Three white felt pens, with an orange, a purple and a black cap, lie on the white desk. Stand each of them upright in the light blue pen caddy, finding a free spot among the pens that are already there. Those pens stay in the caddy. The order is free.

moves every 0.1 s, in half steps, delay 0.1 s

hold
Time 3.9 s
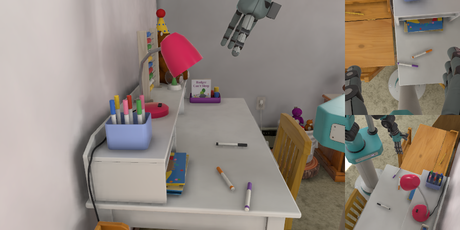C521 R537520406460591506512499599106t500436622i519562623m500562623r481562623

Ri500502499r500502499
Ri500509496r500509496
Ri500512494r500512494
Ri500520488r500520488
hold
Ri500512491r500512491
hold
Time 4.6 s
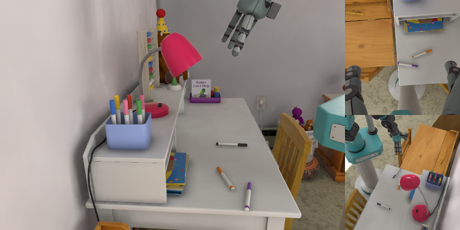C521 R537520406460591506512499599106t500436622i519582612m500562623r481582612

hold
R500502502
R503518518498504500500t500504500m500496500
R504536538496510500500t500507500m500493500
R507554556494514502500t500510500m500490500
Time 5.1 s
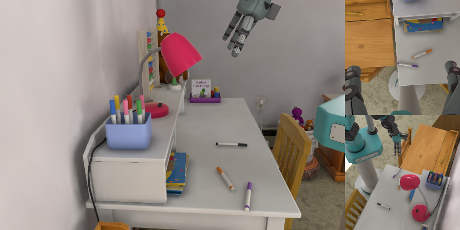C521 R537522409460591506514500599106t500438622i519586609m500560624r481586609

R510566568494512502500t500511500m500490500
R511576578498506504500t500510499m500489499
R513582581504498506500t500508499m500489498
R517586581508494508500t500506500m500489495
R519588581508490508500t500506499m500490491
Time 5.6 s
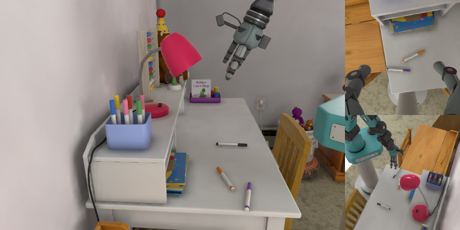C521 R539539426457590507519502598080t500451622i519586609m500545623r481586609

R523588579510488507500t500506497m500490488
R527588579513488509500t500508494m500490490
R532588574511490511500t500509491m500490494
R534590572509494512500t500509489m500489497
R538590570509500512500t500510490m500494499
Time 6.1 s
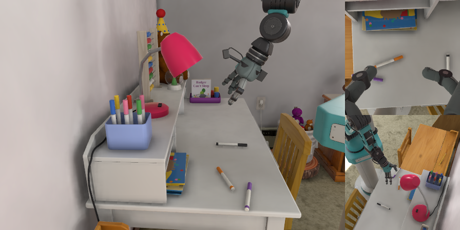C521 R546566450449585511510493599051t500462616i519586609m500527610r481586609

R540590570507504512500t500509493m500495500
R540588570503508512500t500507497m500496500
R542590568499510512500t500506499m500497500
R542590566501510512500t500506501
R544588566503506512500t500505500
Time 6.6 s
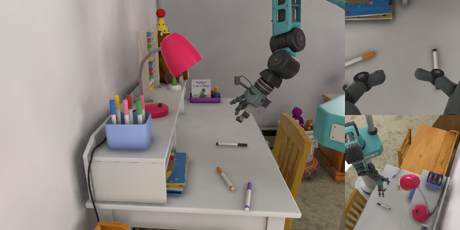C521 R557590469441579517517492598032t500473607i519586609m500520609r481586609

R544590566505502510500t500508499i500499501m500493497r500499501
R542588564508498506500t500502500i500500499m500499500r500500499
R535578554510494503500m500498500
R529564544508494502500t500500501m500503501
R520546533506496502500
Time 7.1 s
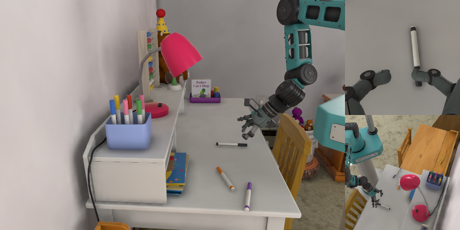C521 R567611484436574521517488598024t500478608i519584610m500517608r481584610

R511532523504496500500i500502498r500502498
R507516512i500502498r500502498
R502506504i500502498r500502498
Ri500502498r500502498
Ri500502498r500502498
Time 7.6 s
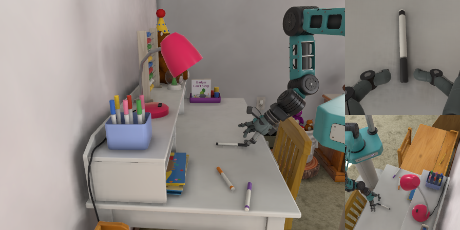C521 R570619489436573521515485598026t500479608i519582612m500519609r481582612

Ri500502498r500502498
R502502502
R506504504500502500500
R508506504
R506508504t500502499i500506495m500499500r500506495
R506508504m500498500
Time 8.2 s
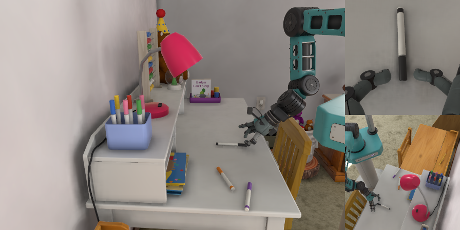C521 R571620490436574522515485598026t500479608i519580614m500519609r481580614

R508506504t500507497i500504497m500489496r500504497
R506508504500502500500t500503500i500503497m500498500r500503497
R502510502t500504498i500501499m500494497r500501499
R498512500t500509496i500498501m500488494r500498501
R498512500t500499501i500502499m500502502r500502499
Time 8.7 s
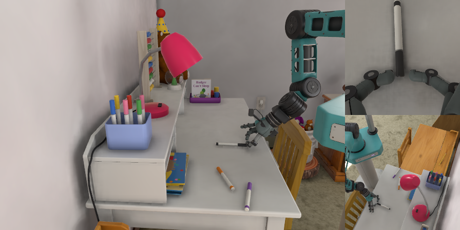C521 R572622491436574522516485598015t500483606i519585610m500513607r481585610

R500512500t500498502
R500510500
R500510500
R500512500
R500512500
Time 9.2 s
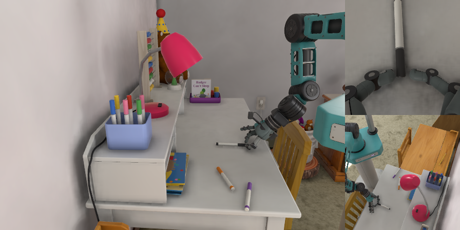C521 R572625491436574522516485598018t500483608i519586609m500515609r481586609

R500500500
hold
Rt500499501
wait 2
Rt500499501
Rt500501501m500499500
R502500500t500505501m500495500
Rt500505500
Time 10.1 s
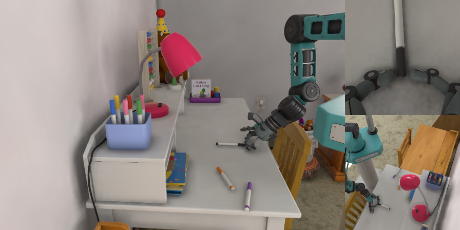C521 R572625491436574522516485598017t500483608i519586609m500515609r481586609

Rm500495500
Rt500504500m500495500
Rm500495500
Rt500500499m500497498
Rt500505495i500497503m500489492r500497503
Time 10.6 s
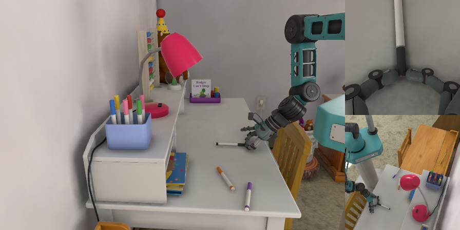C521 R572625491436574522516485598008t500488608i519586609m500510610r481586609

Rt500510492i500495504m500482486r500495504
Rt500514490m500479483
Rt500511493i500495504m500483488r500495504
Rt500508495i500495504m500487493r500495504
Ri500495504m500488494r500495504
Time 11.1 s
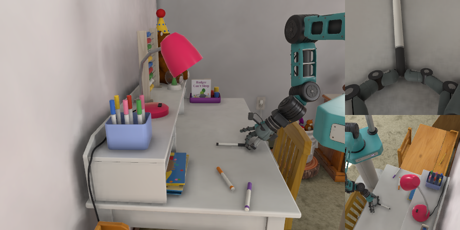C521 R572625491436574522516485598006t500488607i519581613m500509608r481581613

Ri500494504m500487493r500494504
Rt500510494i500494504m500484490
Rt500512492i500495503m500482487r500494504
Rt500513491i500495503m500480485
Rt500516489m500477481
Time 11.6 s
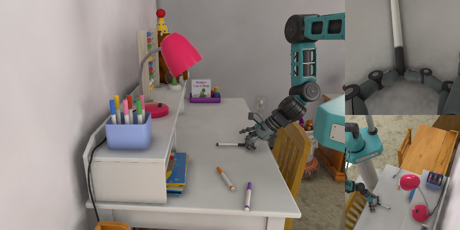C521 R572625491436574522516485597006t500488608i519573618m500509609r481578615

R498496498t500516488i500497502m500476480
R498490498t500517488m500475480
R500476500t500516488m500476481r500494504
R498464502500498500500t500513491m500481486r500494503
R486454499506494498500t500509494m500486491r500495503
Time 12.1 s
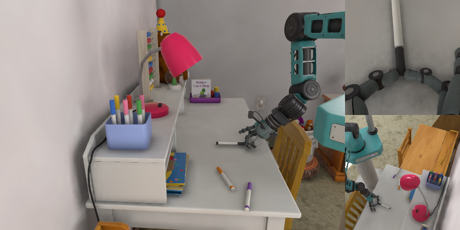C521 R572623491436574522516485597006t500488608i519570621m500508610r481574618

R469448492512486495500i500500499m500487492
R451440481521476491500i500501499r500497501
R434438472529466486500i500500499r500499500
R430442460535460482500i500498501
R431448454537456482500i500497501r500498501
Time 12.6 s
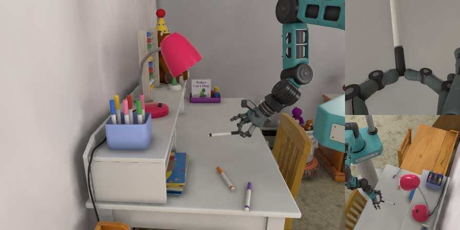C521 R562608487437574522498470595006t500488608i519569620m500508610r481567621

R439454451537454482500i500496502
R447458453537454480500
R455460453537454480500
R459462454537454482500
R463462454535454482500
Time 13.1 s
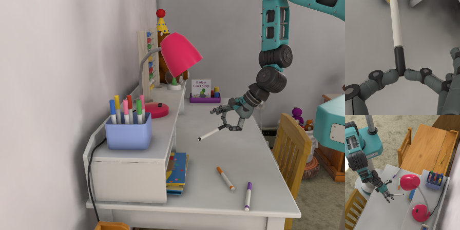C521 R546594473441577523450443565006t500488608i519565622m500508610r481566622

R465464454535454480500
R467464454535454480500
R467462454535454480500
R467460450535452480500
R469458448533454480500
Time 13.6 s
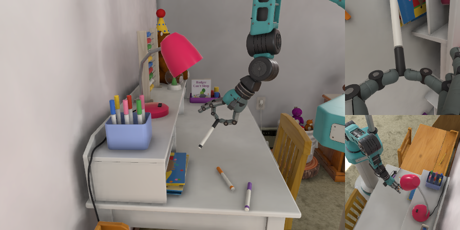C521 R537585461444580524423440521006t500488608i519565622m500508610r481566622

R467454444531454478500
R462448440531452478500
R460440434531452478500
R458434428531452476500
R451426423527454476500
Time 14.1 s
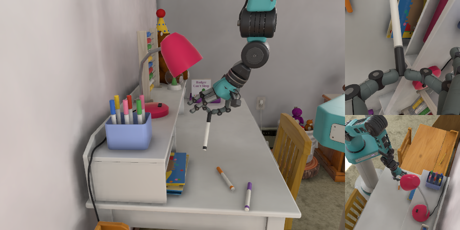C521 R528572445449583525416458467006t500488608i519565622m500508610r481566622

R449422423523458479500
R447418423521464481500
R446418427517470483500
R442416429513474485500
R440416433509478485500
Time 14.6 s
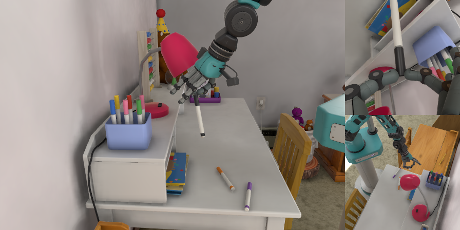C521 R515551424456586525429484431006t500488608i519565622m500508610r481566622

R438414437505482488500
R437416446504488492500
R439424455504494494500
R446436463
R458450474500500498500
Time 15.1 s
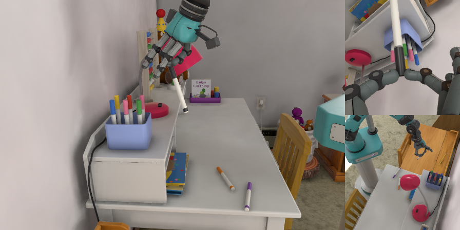C521 R497526407461589525439496421006t500488608i519565622m500508610r481566622

R469464484
R481482491
hold
hold
hold
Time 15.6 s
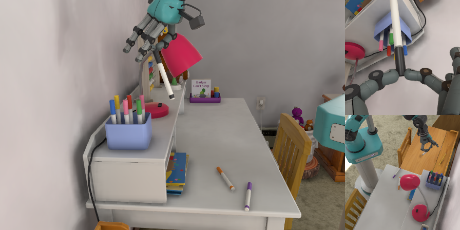C521 R491520404462589525439496421006t500488608i519565622m500508610r481566622

R483494515500500502500
R466488530502500506500
R449484545507500510500
R439480554511500515500
R433482560515500523500
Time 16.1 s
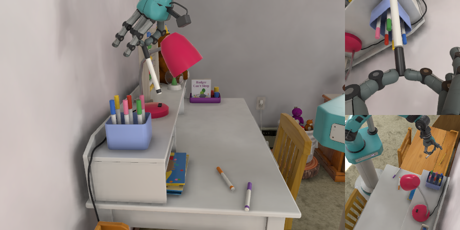C521 R481516413456585529439495421006t500488608i519565622m500508610r481566622

R433484560520500529500m500485490
R441492556522502531500
R447502549520500531500t500511493m500483488
R456518539513500521500t500513492m500481486
R466532532t500512492m500482486
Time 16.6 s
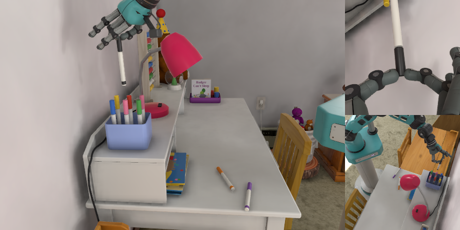C521 R465515427437566541440493420006t500488608i519565622m500508610r481566622

R479544517t500511494i500499500m500484489r500499500
R492552506t500509495m500487491
R500558498
R500560498i500501500
R500564496t500509494
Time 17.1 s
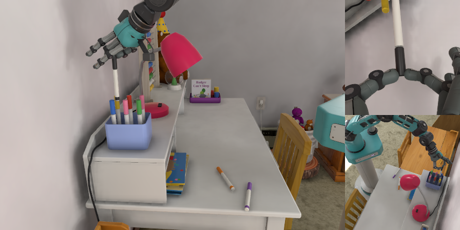C521 R462530429437565541440493420006t500488608i519564622m500508610r481564622

R500566494
R500566492
R500564494
R500560494
R500554494
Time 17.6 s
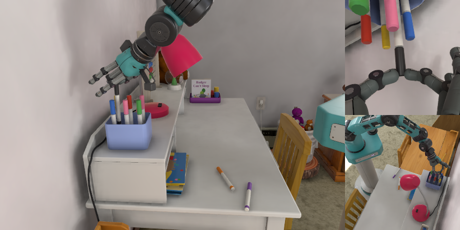C521 R462547427437565541440493420006t500488608i519565622m500508610r481564622

R500542496
R500530498
R498516500
hold
hold
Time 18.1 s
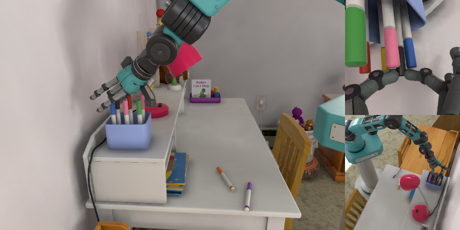C521 R462554427436565541440493420006t500488608i519565622m500508610r481564622

hold
R502502500
R504506498502500500500
R504508496
R504508498
R502508500
R500508500
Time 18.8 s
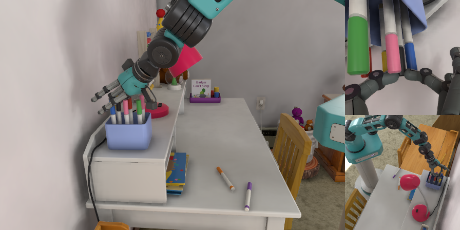C521 R462556426437565542440493420006t500488608i519565622m500508610r481564622

R498508500
R500506500
R500506500
R500506500
hold
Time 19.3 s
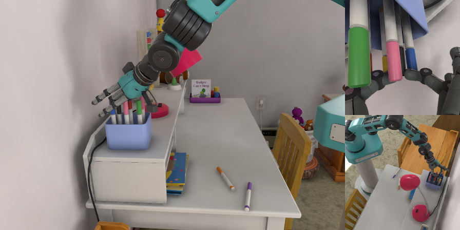C521 R462558426437565542440493420006t500488608i519565622m500508610r481564622

R500504500
R500504500
R500504500
R500504500
hold
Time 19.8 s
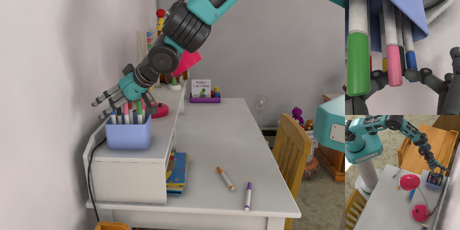C521 R462559426437565542440493420006t500488608i519565622m500508610r481564622

R500504500
hold
R500500500m500485490r500501500
Rt500510493m500484489
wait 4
Rt500509494m500487491
hold
R502502500
R502504500
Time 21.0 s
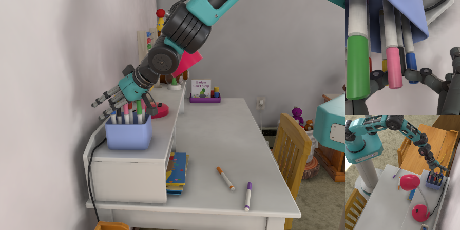C521 R462559426437565542440493420006t500488608i519565622m500509610r481566622

R500500500
Rt500510494m500485491
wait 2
Rm500485490
hold
Rt500507495m500489493
Rt500503499m500496498
Rt500499500m500500501
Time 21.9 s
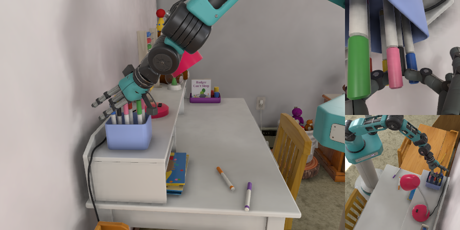C521 R462559426437565542440493420006t500488608i519565622m500509610r481566622

Rm500501500
Rt500498500m500501500
Rm500501499
Rt500496500m500503500
Rt500496500m500504500
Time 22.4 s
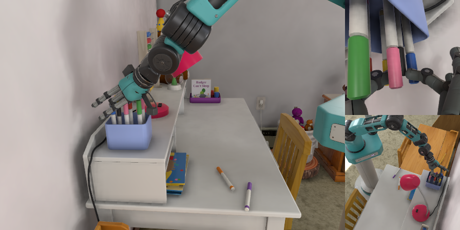C521 R462559426437565542440493420009t500486608i519565622m500510610r481566622

Ri500506497m500505500r500506497
Rt500499499i500512494m500503499r500512493
Rt500501499i500512493r500514491
Ri500511493r500514491
Rt500501500r500510493
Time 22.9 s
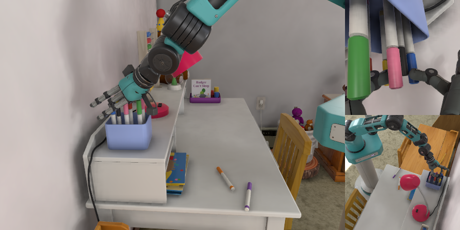C521 R462559426437565542440493420016t500483608i519575617m500514609r481575617

Ri500506496r500507495
Ri500503497
Ri500504497r500502498
Ri500506495
R502498500
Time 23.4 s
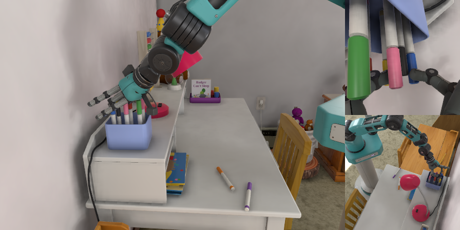C521 R462559426437565542440493420016t500484608i519582612m500515609r481585609

R502494500r500502498
R500490498
R500484498
R500478500
R500472500
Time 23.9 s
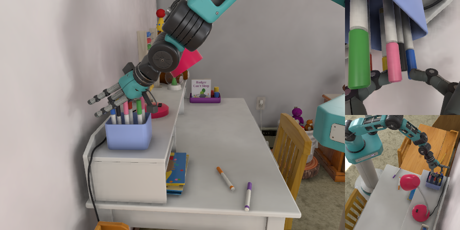C521 R463556426437565542440493420016t500484608i519586609m500515609r481584610

R502466500t500498500m500502500
R522458497496496502500t500495500m500505500
R546454495492492504500
R578462493484490507500t500496500
R602474492475488509500
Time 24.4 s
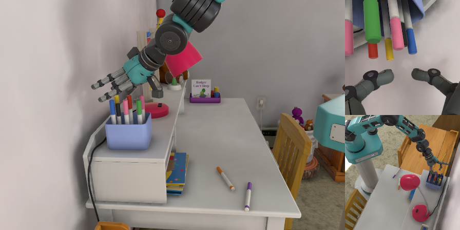C521 R469546425433565537444489418023t500481608i519586609m500519609r481584610

R614486493461492512500
R612500493449498511500
R600508496440506509500
R584512499438514506500
R572514502438518502500
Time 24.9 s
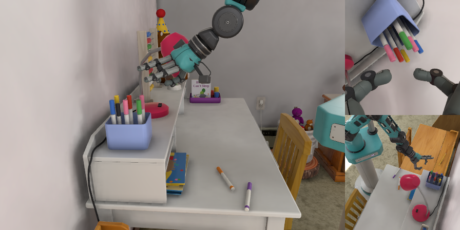C521 R498545424426567508447450431026t500479608i519586609m500520609r481585610

R564516502438518498500
R560520505440518494500
R558524507441518489500
R561530508441516483500
R563536510443514479500
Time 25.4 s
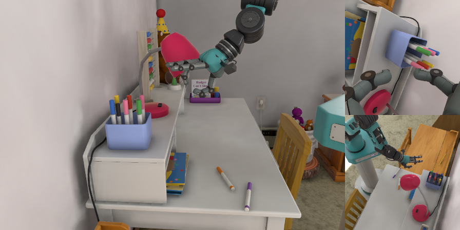C521 R514549424429569485436428473026t500479608i519586609m500520609r481585610

R567546514444508473500
R569560518446502469500
R570576524452496463500
R566590530460488460500
R552602537472480460500
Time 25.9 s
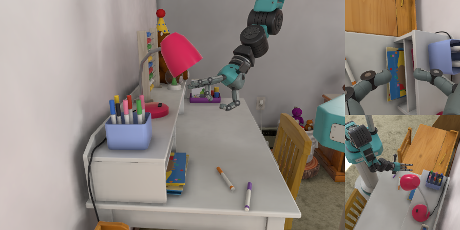C521 R532563428447571454417445511026t500479608i519586609m500520609r481585610

R538610540480476463500
R522614541486474467500
R511616543492472470500
R498616542499472476500
R488614541501474482500
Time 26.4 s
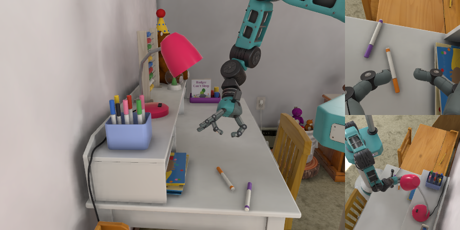C521 R542593439483572433403476498026t500479608i519586609m500520609r481585610

R484600533501480488500
R485582525502486496500
R489560519502490500500
R493542510
R496522504
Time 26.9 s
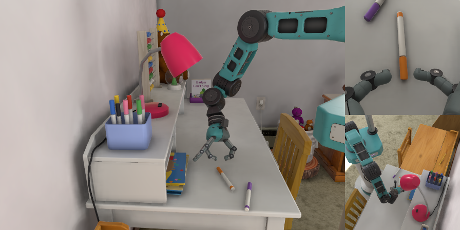C521 R539618447502573432403485481026t500479608i519586609m500520609r481585610

hold
hold
hold
R498502500500500502500
R496506500
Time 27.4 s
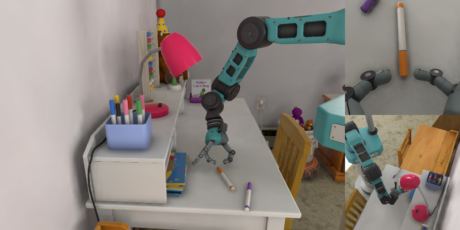C521 R539621447502573432403485481026t500479608i519586609m500520609r481585610

R494508498t500503500m500497500r500502498
R492508498500498500500t500504499i500499500m500494498r500501499
R494508498t500502500i500500499m500499500r500502498
R498510498t500502499i500500499m500497498r500502498
R500512500t500506498i500498502m500491496r500499500
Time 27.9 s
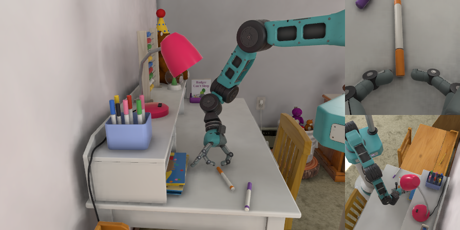C521 R537622447502573432403485480020t500482607i519585609m500516608r481584610

R500512500t500499500i500501500m500500501r500502498
R500510500t500502499i500500501m500495499r500502499
R500510500t500498501i500501499m500505502
R500512500r500503497
R500512500
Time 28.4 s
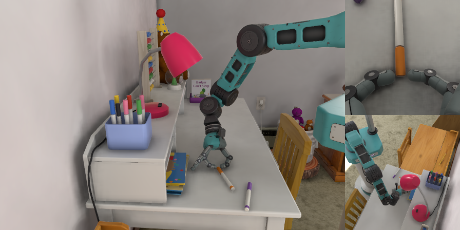C521 R537626447502573432403485480015t500484606i519585609m500513608r481584610

R500498500t500498502i500503497m500502501r500502498
R498498500i500503497
Rt500498502
Rt500499501i500503497
hold
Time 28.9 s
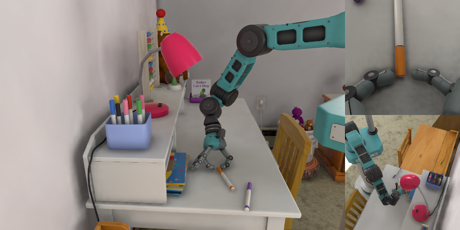C521 R537625447502573432403485480019t500483607i519584611m500516609r481586608

hold
Rt500503501i500503498m500497500
Rt500505500m500495500
hold
Rt500504500m500495500
Rm500495500
Rt500503500m500495500
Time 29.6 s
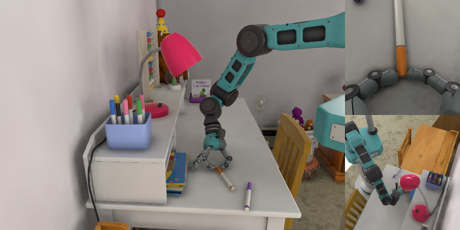C521 R537625447502573432403485480010t500487607i519586609m500511609r481586608

Rt500500499m500497498
Rt500506495i500496503m500488491r500497503
Rt500512491i500495504m500480484r500495504
Rt500510494i500495504m500484489r500495504
Rt500506496i500495504m500490494r500495504
Ri500495504r500495504
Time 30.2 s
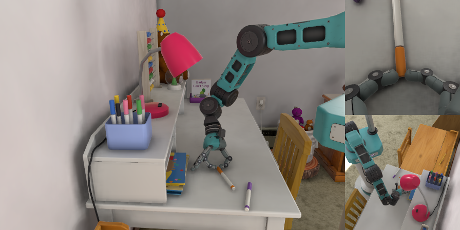C521 R537625447502573432403484480007t500488607i519582612m500509608r481582612

Rt500506496i500494504r500495504
Rt500507496i500494504m500489494r500494504
Rt500508495i500494504m500486492
Rt500510493i500494503m500484489r500494504
Rt500511492i500494503m500482487
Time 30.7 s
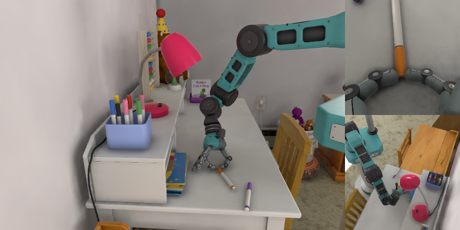C521 R537625447502573432403484480007t500488607i519574617m500509608r481579614

R502498500t500514490i500495503m500479483
R502494500t500514489i500495503m500478482
R500484500t500517489i500496502m500476482r500494504
R500470500t500514491m500480486r500494503
R500456498502502500500t500511494i500497501m500484491r500494503
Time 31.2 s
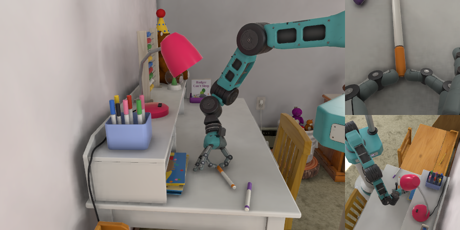C521 R537624447502573432403484480006t500488607i519567622m500509609r481575617

R502444494502506502500t500508495i500497501m500488493r500494503
R501430488502512504500i500499500r500494503
R501414478504520508500m500487492
R496402466507524516500
R490394459511526523500
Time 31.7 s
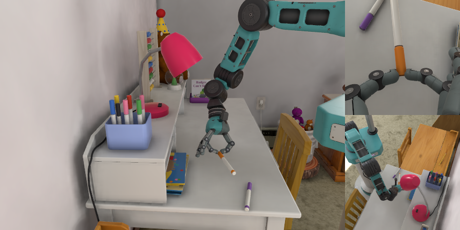C521 R537604443491576435402480491006t500488608i519564622m500509610r481566622

R479392455520524529500
R467394454528520532500
R459402456534512534500
R456412461542502534500
R454420465548492529500
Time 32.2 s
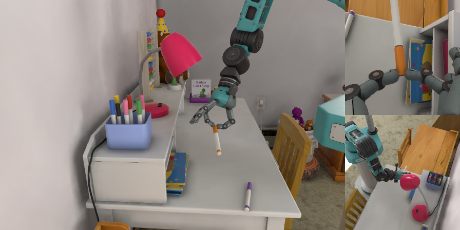C521 R530579433461580455410456500006t500488608i519564622m500509610r481565622

R454430469549484523500
R456438472551478519500
R459442476553474513500
R461444476550472507500
R459444476550472501500
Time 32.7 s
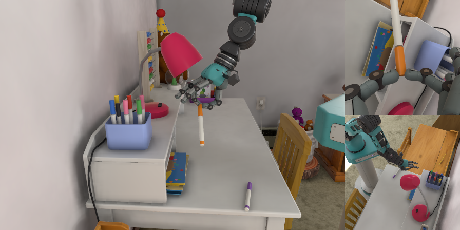C521 R517558424447584488426447458006t500488608i519564622m500509610r481565622

R454438473552472495500
R448428469551474489500i500501500
R444416463547480483500
R442408459539490482500
R446410459527498482500
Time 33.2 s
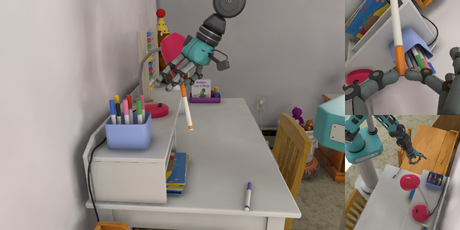C521 R505542417453587513437477426006t500488608i519565622m500509610r481565622

R458420462517504485500
R470434468509508489500
R483450475504508494500
R489470485
R496486492
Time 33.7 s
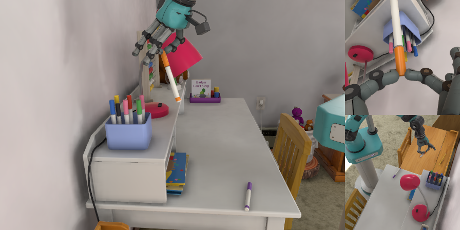C521 R495521408464589528433496426006t500488608i519565622m500509610r481565622

hold
hold
R500502502
hold
hold
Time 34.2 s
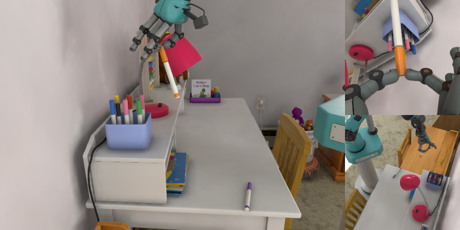C521 R495520407464589528433496426006t500488608i519565622m500509610r481565622

R500502502
hold
hold
hold
R485494515504500502500
R468486530506502506500
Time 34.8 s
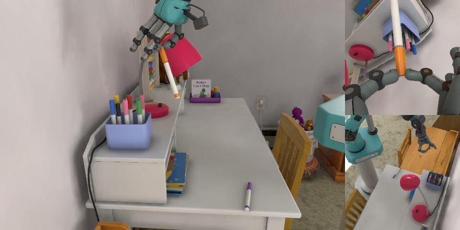C521 R493519409463589529433496426006t500488608i519565622m500509610r481565622

R454480543509502512500
R447474549513500517500
R449478551519500523500
R453484547524500527500
R458492542524500529500t500510493m500485490
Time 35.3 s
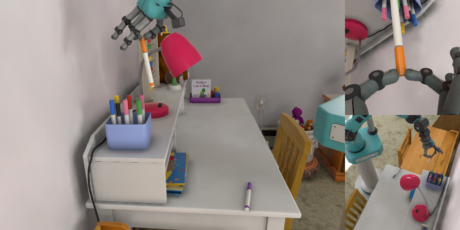C521 R480514421450576541433495426006t500488608i519565622m500509610r481565622

R462504538522500527500t500511492m500483488
R470520532513500517500t500513491m500480486
R477536523t500510493i500499500m500485490r500499501
R487544513t500508494m500488492r500499500
R494552504
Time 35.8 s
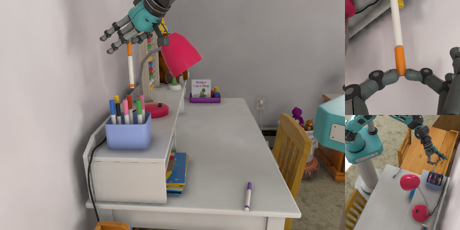C521 R472520429440565548434494425006t500488608i519564622m500509610r481565622

R500556498i500501500
R500558498
R500560496
R502564494
R502564494
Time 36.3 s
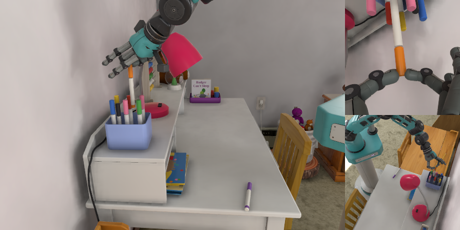C521 R472534428440565547434494425006t500488608i519565622m500509610r481564622

R502562494
R502556496
R502550496
R500542498
R500530498
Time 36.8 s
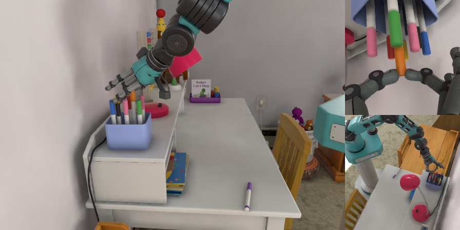C521 R473550427440565547434494425006t500488608i519565622m500509610r481564622

R500516500
hold
R500500500
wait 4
R500498498
hold
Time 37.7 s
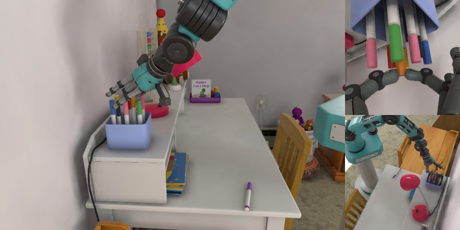C521 R473552427440565547434494425006t500488608i519565622m500509610r481564622

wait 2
R500502500
R500506502500500498500
R500508502
R500508502
R500508500
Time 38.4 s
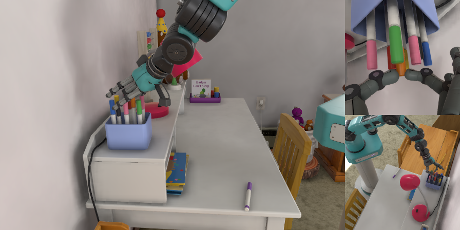C521 R473553427441565547434494425006t500488608i519565622m500509610r481564622

R500510500
R500510500
R500508500
R500506500
R500508500
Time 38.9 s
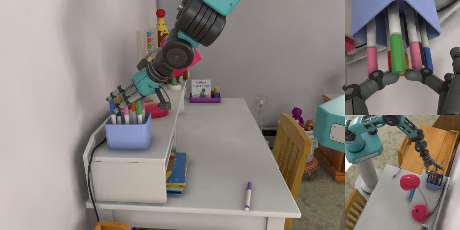C521 R473556427441565547434494425006t500488608i519565622m500509610r481564622

R500508500
R500508500
R500508500
R500506500
R500504500
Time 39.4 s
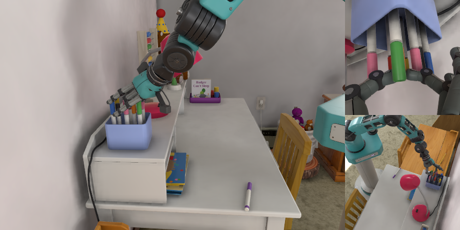C521 R473558427441565547434494425006t500488608i519565622m500509610r481564622

R500504500
hold
R500502500
R500504500
R500504500
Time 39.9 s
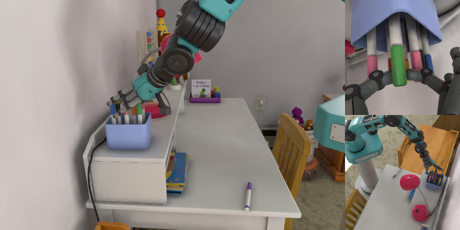C521 R473559427441565547434494425006t500488608i519565622m500509610r481564622

R500504500
R500500500
hold
hold
hold
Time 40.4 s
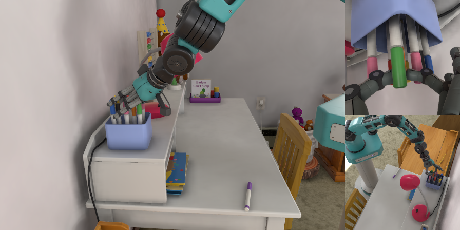C521 R473559427441565547434494425006t500488607i519565622m500509609r481564622

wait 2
Rt500504498m500493497
Rt500500499m500499500
Rt500499500m500501500
Rt500499500
Rt500499500m500501500
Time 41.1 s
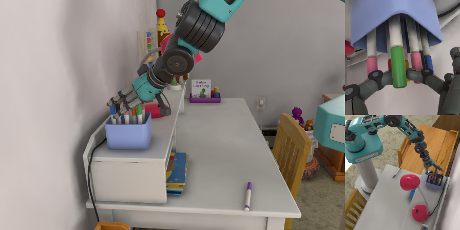C521 R473559427441565547434494425008t500487607i519565622m500510610r481564622

Rt500498500i500501499m500502500r500501499
Rt500495500i500503499m500505500r500503499
Rt500496500
Rt500498500i500510494m500503499r500509495
Ri500513491r500512493
Ri500514491r500511493
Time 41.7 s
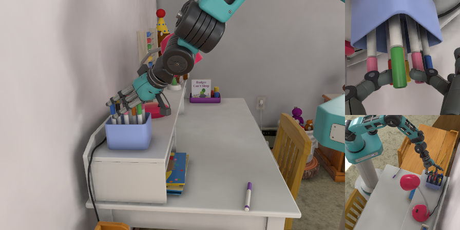C521 R473559427441565547434494425016t500484607i519571619m500515609r481570619

Ri500512492r500513492
Rr500509494
Ri500503497r500507495
hold
R502496500i500502498
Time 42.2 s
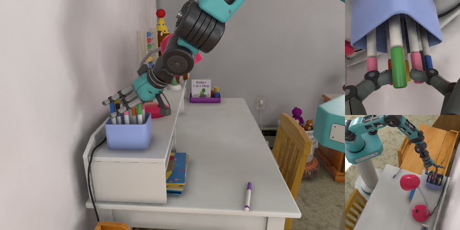C521 R473559427441565547434494425016t500484607i519583611m500515609r481585610

R502492498i500502498r500501499
R500486498i500502498
R500482500i500502498
R500476500i500502498r500501499
R500470500i500504496
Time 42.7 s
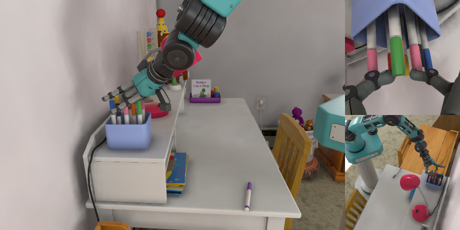C521 R473556427441565547434494425016t500484607i519582612m500515609r481585610

R510462497498498502500t500496500m500504500r500502498
R528452492492494504500t500495500m500505500
R553460487484490507500
R583484483475484509500
R597512482463484512500
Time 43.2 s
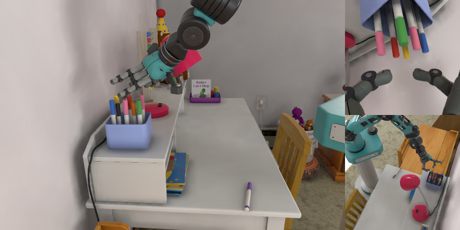C521 R481546424436566538439485422025t500480607i519582612m500519609r481585610

R589532487449492513500
R576540492441504511500
R560538495438512508500
R550536497440516503500
R542536500442518499500
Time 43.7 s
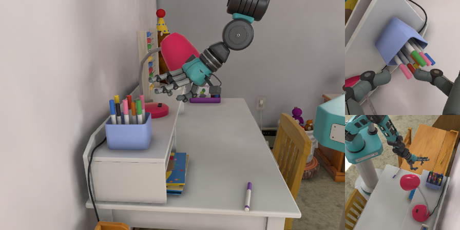C521 R503555421429570503440442445026t500479607i519582612m500520609r481585610

R540538500442518493500
R542542500441518487500
R546546499441514483500
R548552501443510479500
R554562503446506471500
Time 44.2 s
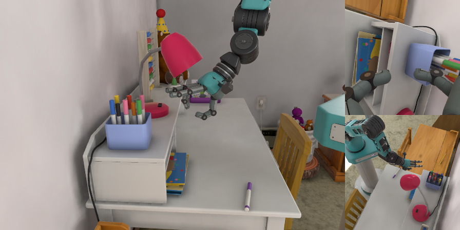C521 R514565421435573478428432486026t500479607i519582612m500520609r481585610

R564576502452500465500
R570584504460494462500
R574592506466492462500
R574596506474496465500
R572598506482504469500
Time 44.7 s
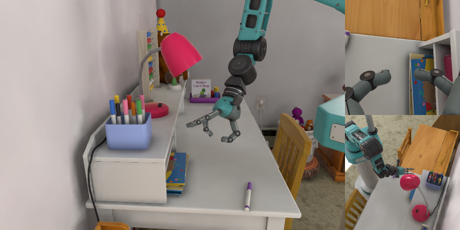C521 R535590422463576447408461508026t500479607i519582612m500520609r481585610

R572598504487514475500
R572598506489520479500
R568590506491522482500
R556574505493520486500
R544556503495514488500
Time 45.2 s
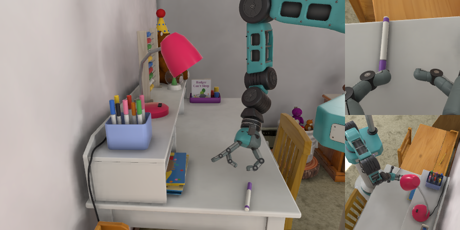C521 R553615423468577444406481527026t500479607i519582612m500520609r481585610

R534540502498510492500
R522524501498506494500
hold
hold
hold
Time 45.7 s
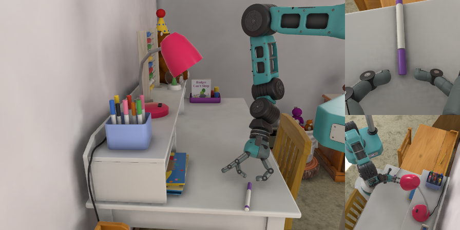C521 R558621423469577444406486532026t500479607i519582612m500520609r481585610

R498502500
R496506498
R496510498t500504500m500497500r500501499
R494510498502500502500t500505499i500503497m500494498
R496510498t500502500i500504496m500499500
R498510500t500501500m500498499
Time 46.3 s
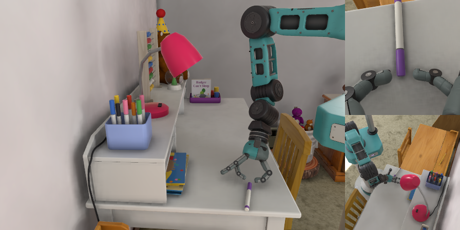C521 R557622423469577444406485532022t500481607i519582612m500518609r481584610

R500512502t500506498i500502498m500490496r500500499
R500512500t500499501i500504496m500500501r500502498
R500510500t500501500m500498500
R500510500t500498501i500503497m500505502r500502498
R500512500i500503497m500503501r500502498
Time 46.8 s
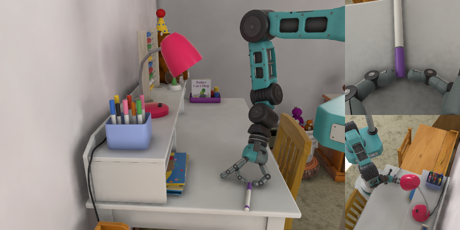C521 R557625423469577445406485532016t500483607i519582612m500513608r481583611

R500500500
Rr500499500
Rt500498502r500502498
Rt500499501r500502498
Rr500504497
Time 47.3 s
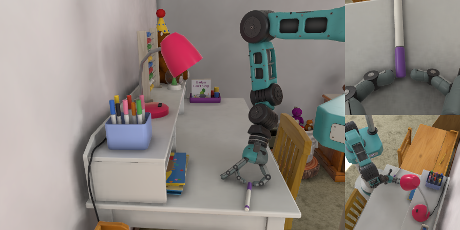C521 R557625423469577445406485532019t500483607i519581613m500516609r481580613

R500500500
Rt500501501i500505496m500499500r500506495
Rt500505501m500496501
Rm500495500
Rm500495500r500501499
Rt500504500m500495500
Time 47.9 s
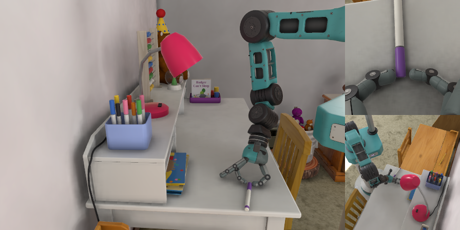C521 R557625423469577445406485532013t500485608i519585610m500514609r481586609

Rm500495500
Rt500501500m500497500
Rt500504497i500499501m500491495r500499501
Rt500510492i500497503m500483487r500496503
Rt500512490i500494505m500479483r500495504
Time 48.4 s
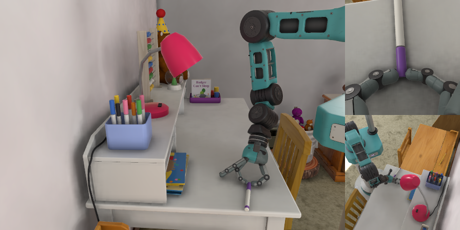C521 R557625423469577445406485532007t500488608i519586609m500509609r481586609

Rt500510493i500493505m500484488r500495504
Rt500506496i500494504m500489493r500495504
Ri500495504r500495504
Ri500494504r500494504
Rt500507495m500488492r500494504
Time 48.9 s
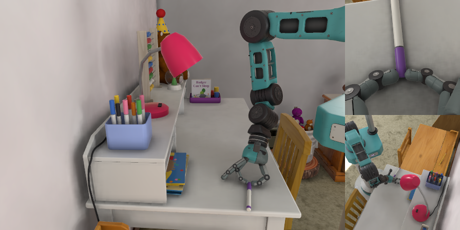C521 R557625423469577445406485532006t500488608i519577616m500509609r481579615

Rt500508494m500485490
Rt500510493i500496502m500483488r500494504
Rt500512491i500496502m500480484
R500496500t500514490i500496502m500478482
R500490500t500514489i500496502m500477481
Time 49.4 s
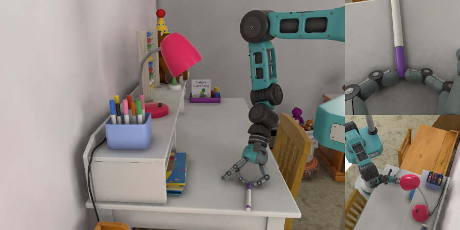C521 R557625423468577445406484532006t500488608i519570620m500509609r481577616

R500476500t500516489i500496502m500477482r500494504
R500464498t500513492i500496502m500481487r500495503
R490452499502498502500t500509495i500496502m500486492r500495502
R478442499504496508500t500508495m500487492r500498501
R462430498511496513500r500498501
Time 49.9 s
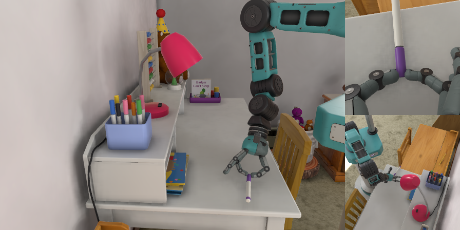C521 R555616423468577445406483531006t500488608i519565622m500509609r481569621

R448420495517496519500r500497501
R436412494525492525500i500500499r500498501
R430408494534488526500
R430410494540484528500i500501499r500498500
R434414496544480528500
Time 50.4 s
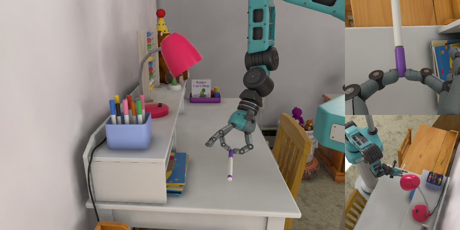C521 R539593422456580460410459516006t500488608i519564622m500509609r481567621

R442422495547476523500
R448430495549472517500
R452434495549468513500
R454436495549468511500
R458436494548468505500
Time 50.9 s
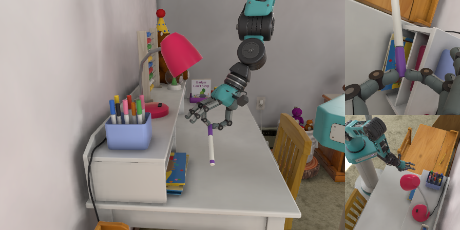C521 R523572421447584486423445467006t500488608i519565622m500509609r481564622

R456432495550466501500
R452424493550468495500
R445414489550472491500t500509494m500486490r500501500
R443404483543480487500t500511493m500483489
R443398479537488484500t500510493m500484489r500500501
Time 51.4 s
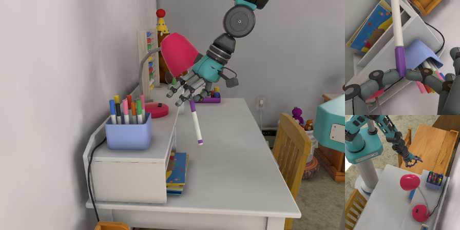C521 R510550418452587510436473428006t500488608i519565622m500509609r481565622

R444398475529496484500t500509494m500486491
R444400469521502485500t500508495m500487492
R452412465513504487500
R462428464508506492500
R472448468504506494500r500500499
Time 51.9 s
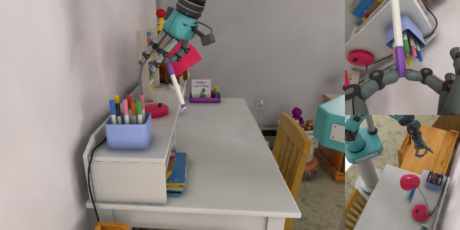C521 R497526411462589525434493425006t500488608i519565622m500509609r481565622

R478466473502504496500
R489484485
R498496494
hold
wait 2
R485492515504502504500
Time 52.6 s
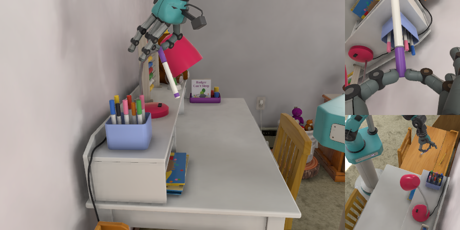C521 R494520406464589527432496427006t500488608i519565622m500509609r481565622

R470482528509502510500
R462478532513500515500
R464476532519500521500
R469482526523500525500
R473488522526500527500t500509494m500486490
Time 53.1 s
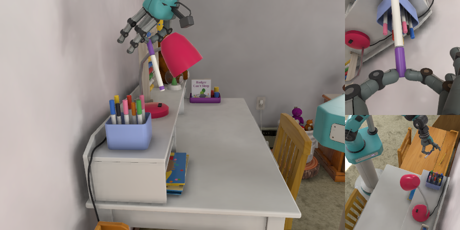C521 R486515413456582536432495427006t500488608i519565622m500509609r481565621

R479496519526500527500t500508495m500487492
R481504515523500525500
R481520515515500517500
R481536517506500508500
R489546513
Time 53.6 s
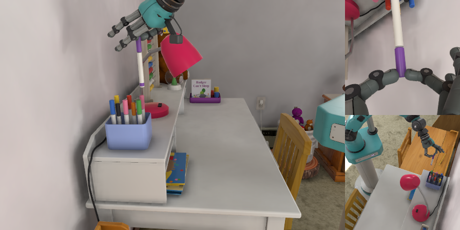C521 R480515418440562550433495426006t500488608i519565622m500509609r481565621

R494552504
R498556502
R498558504
R498562506
R498564506
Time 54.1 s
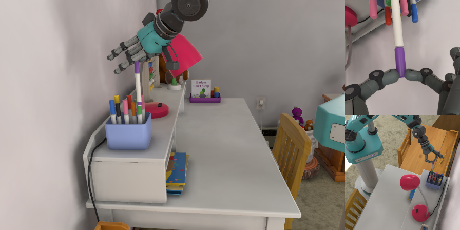C521 R478531420439561551433495426006t500488608i519565622m500509609r481565621

R498564504
R500562502
R502558500
R502552498
R500540498
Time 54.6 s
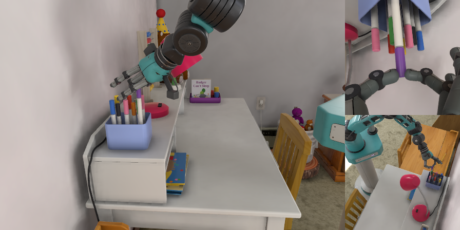C521 R478548421439561551433495426006t500488608i519565622m500509609r481565621

R500528498
R500516500
hold
R500500500
hold
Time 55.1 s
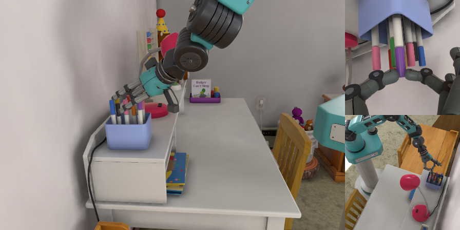C521 R478553421439561551433495426006t500488608i519565622m500509609r481565621

hold
hold
hold
hold
hold
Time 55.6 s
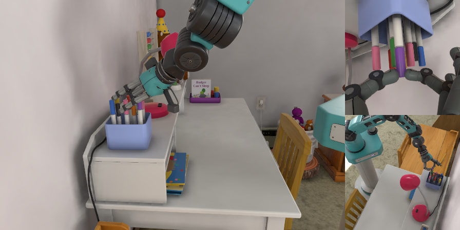C521 R478553421439561551433495426006t500488608i519565622m500509609r481565621

R502504502
R502508502500498500500
R500510500
R498510500
R500510500
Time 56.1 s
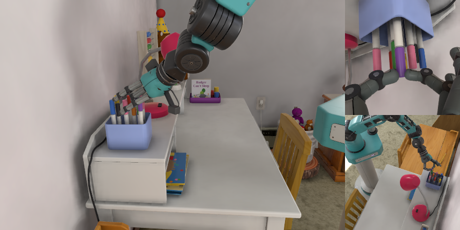C521 R478554421439561550434495425006t500488608i519565622m500509609r481565621

R500510500
R500510500
R500510500
R500508500
R500508500
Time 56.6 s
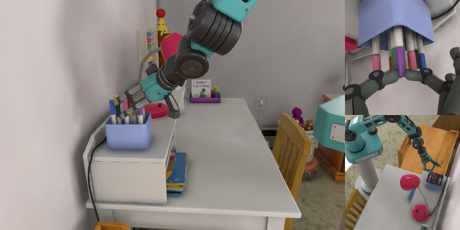C521 R478557421439561550434495425006t500488608i519565622m500509609r481565621

R500506500
R500506500
hold
R500504500
hold
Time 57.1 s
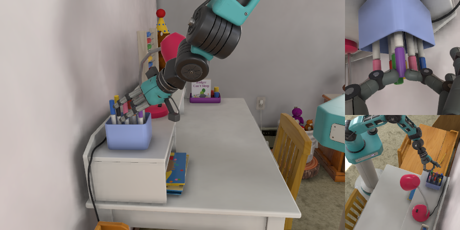C521 R478559421439561550434495425006t500488608i519565622m500509609r481565621

R500504500
hold
R500504500
R500500500m500486491
Rm500487491
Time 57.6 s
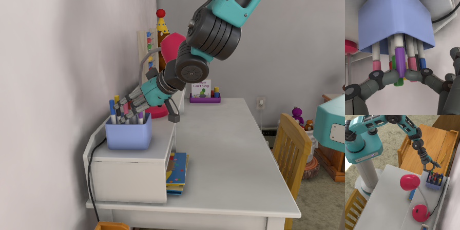C521 R478559421439561550434495425006t500488608i519565622m500509609r481565621

hold
hold
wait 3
Rt500507495m500488492
Rt500503498m500494497
Rt500499500m500499500
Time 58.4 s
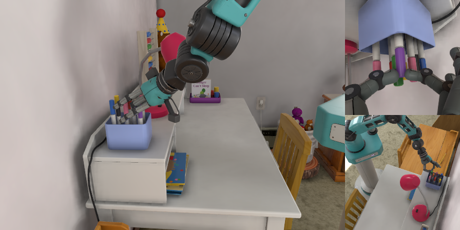C521 R478559421439561550434495425006t500488608i519565622m500509609r481565621

R502500498m500501500
Rt500499500
R500500500t500499500m500502500
Rt500498500i500504498m500503500r500504498
Rt500495500m500505500
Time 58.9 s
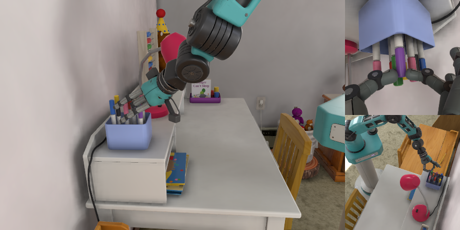C521 R478559421439561550434495425009t500487608i519565622m500511610r481565621

Rt500497500i500508496r500508496
Ri500513493r500509495
Rr500513492
Ri500510493r500510494
Ri500508494
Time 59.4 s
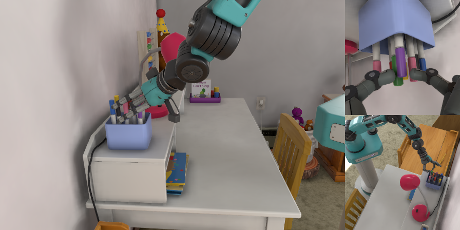C521 R478559421439561550434495425017t500484608i519577616m500515610r481575616

Ri500506495r500505496
Ri500505496r500505496
hold
R500496500i500502498
R500492500i500501499
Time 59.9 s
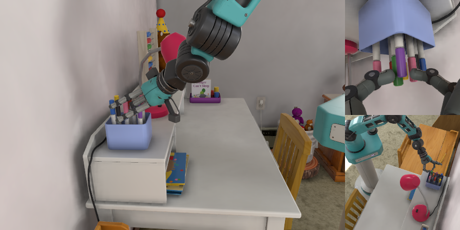C521 R478559421439561550434495425017t500483608i519585609m500515610r481586609

R500486500
R500480500i500502498
R500474500i500502498
R500468500
R502460500
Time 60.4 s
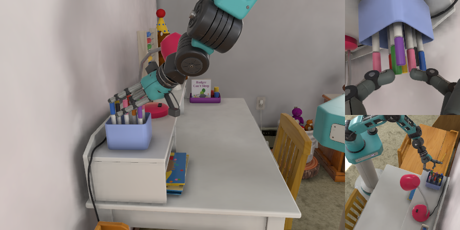C521 R478554421439561550434495425017t500483608i519585610m500515610r481586608

R502452498
R508442492494500492500t500496500m500504500
R513432485487500485500t500493500m500507499
R519430483481500479500t500490501m500510500
R523438479479500477500t500490501m500509500
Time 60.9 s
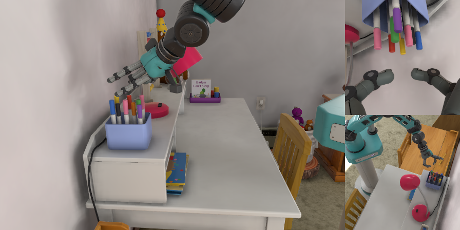C521 R480541419442566547434495425022t500481608i519585610m500518610r481586608

R529442474479500475500t500493501m500506500
R534444470479500475500
R536448468481500479500t500498500
R534456468485500483500t500499499
R528466472489500489500t500500499
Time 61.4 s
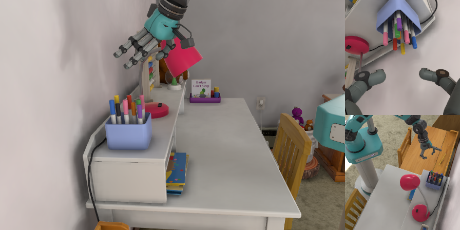C521 R489524411460586532433496426040t500472609i519585610m500526609r481586608

R523476479494500492500
R515488487
hold
hold
hold
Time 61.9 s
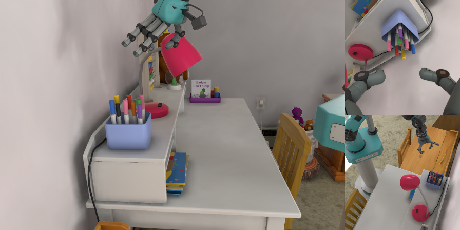C521 R494520407464589528433496426040t500472608i519585610m500527609r481586608

hold
hold
hold
hold
hold
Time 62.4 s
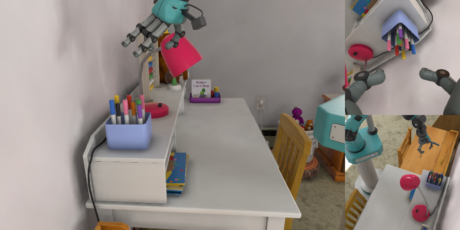C521 R494520407464589528433496426040t500472608i519585610m500527609r481586608

hold
hold
hold
hold
hold
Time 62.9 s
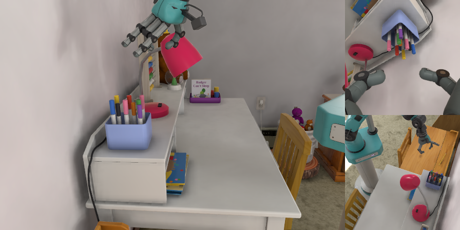C521 R494520407464589528433496426040t500472608i519585610m500527609r481586608

done
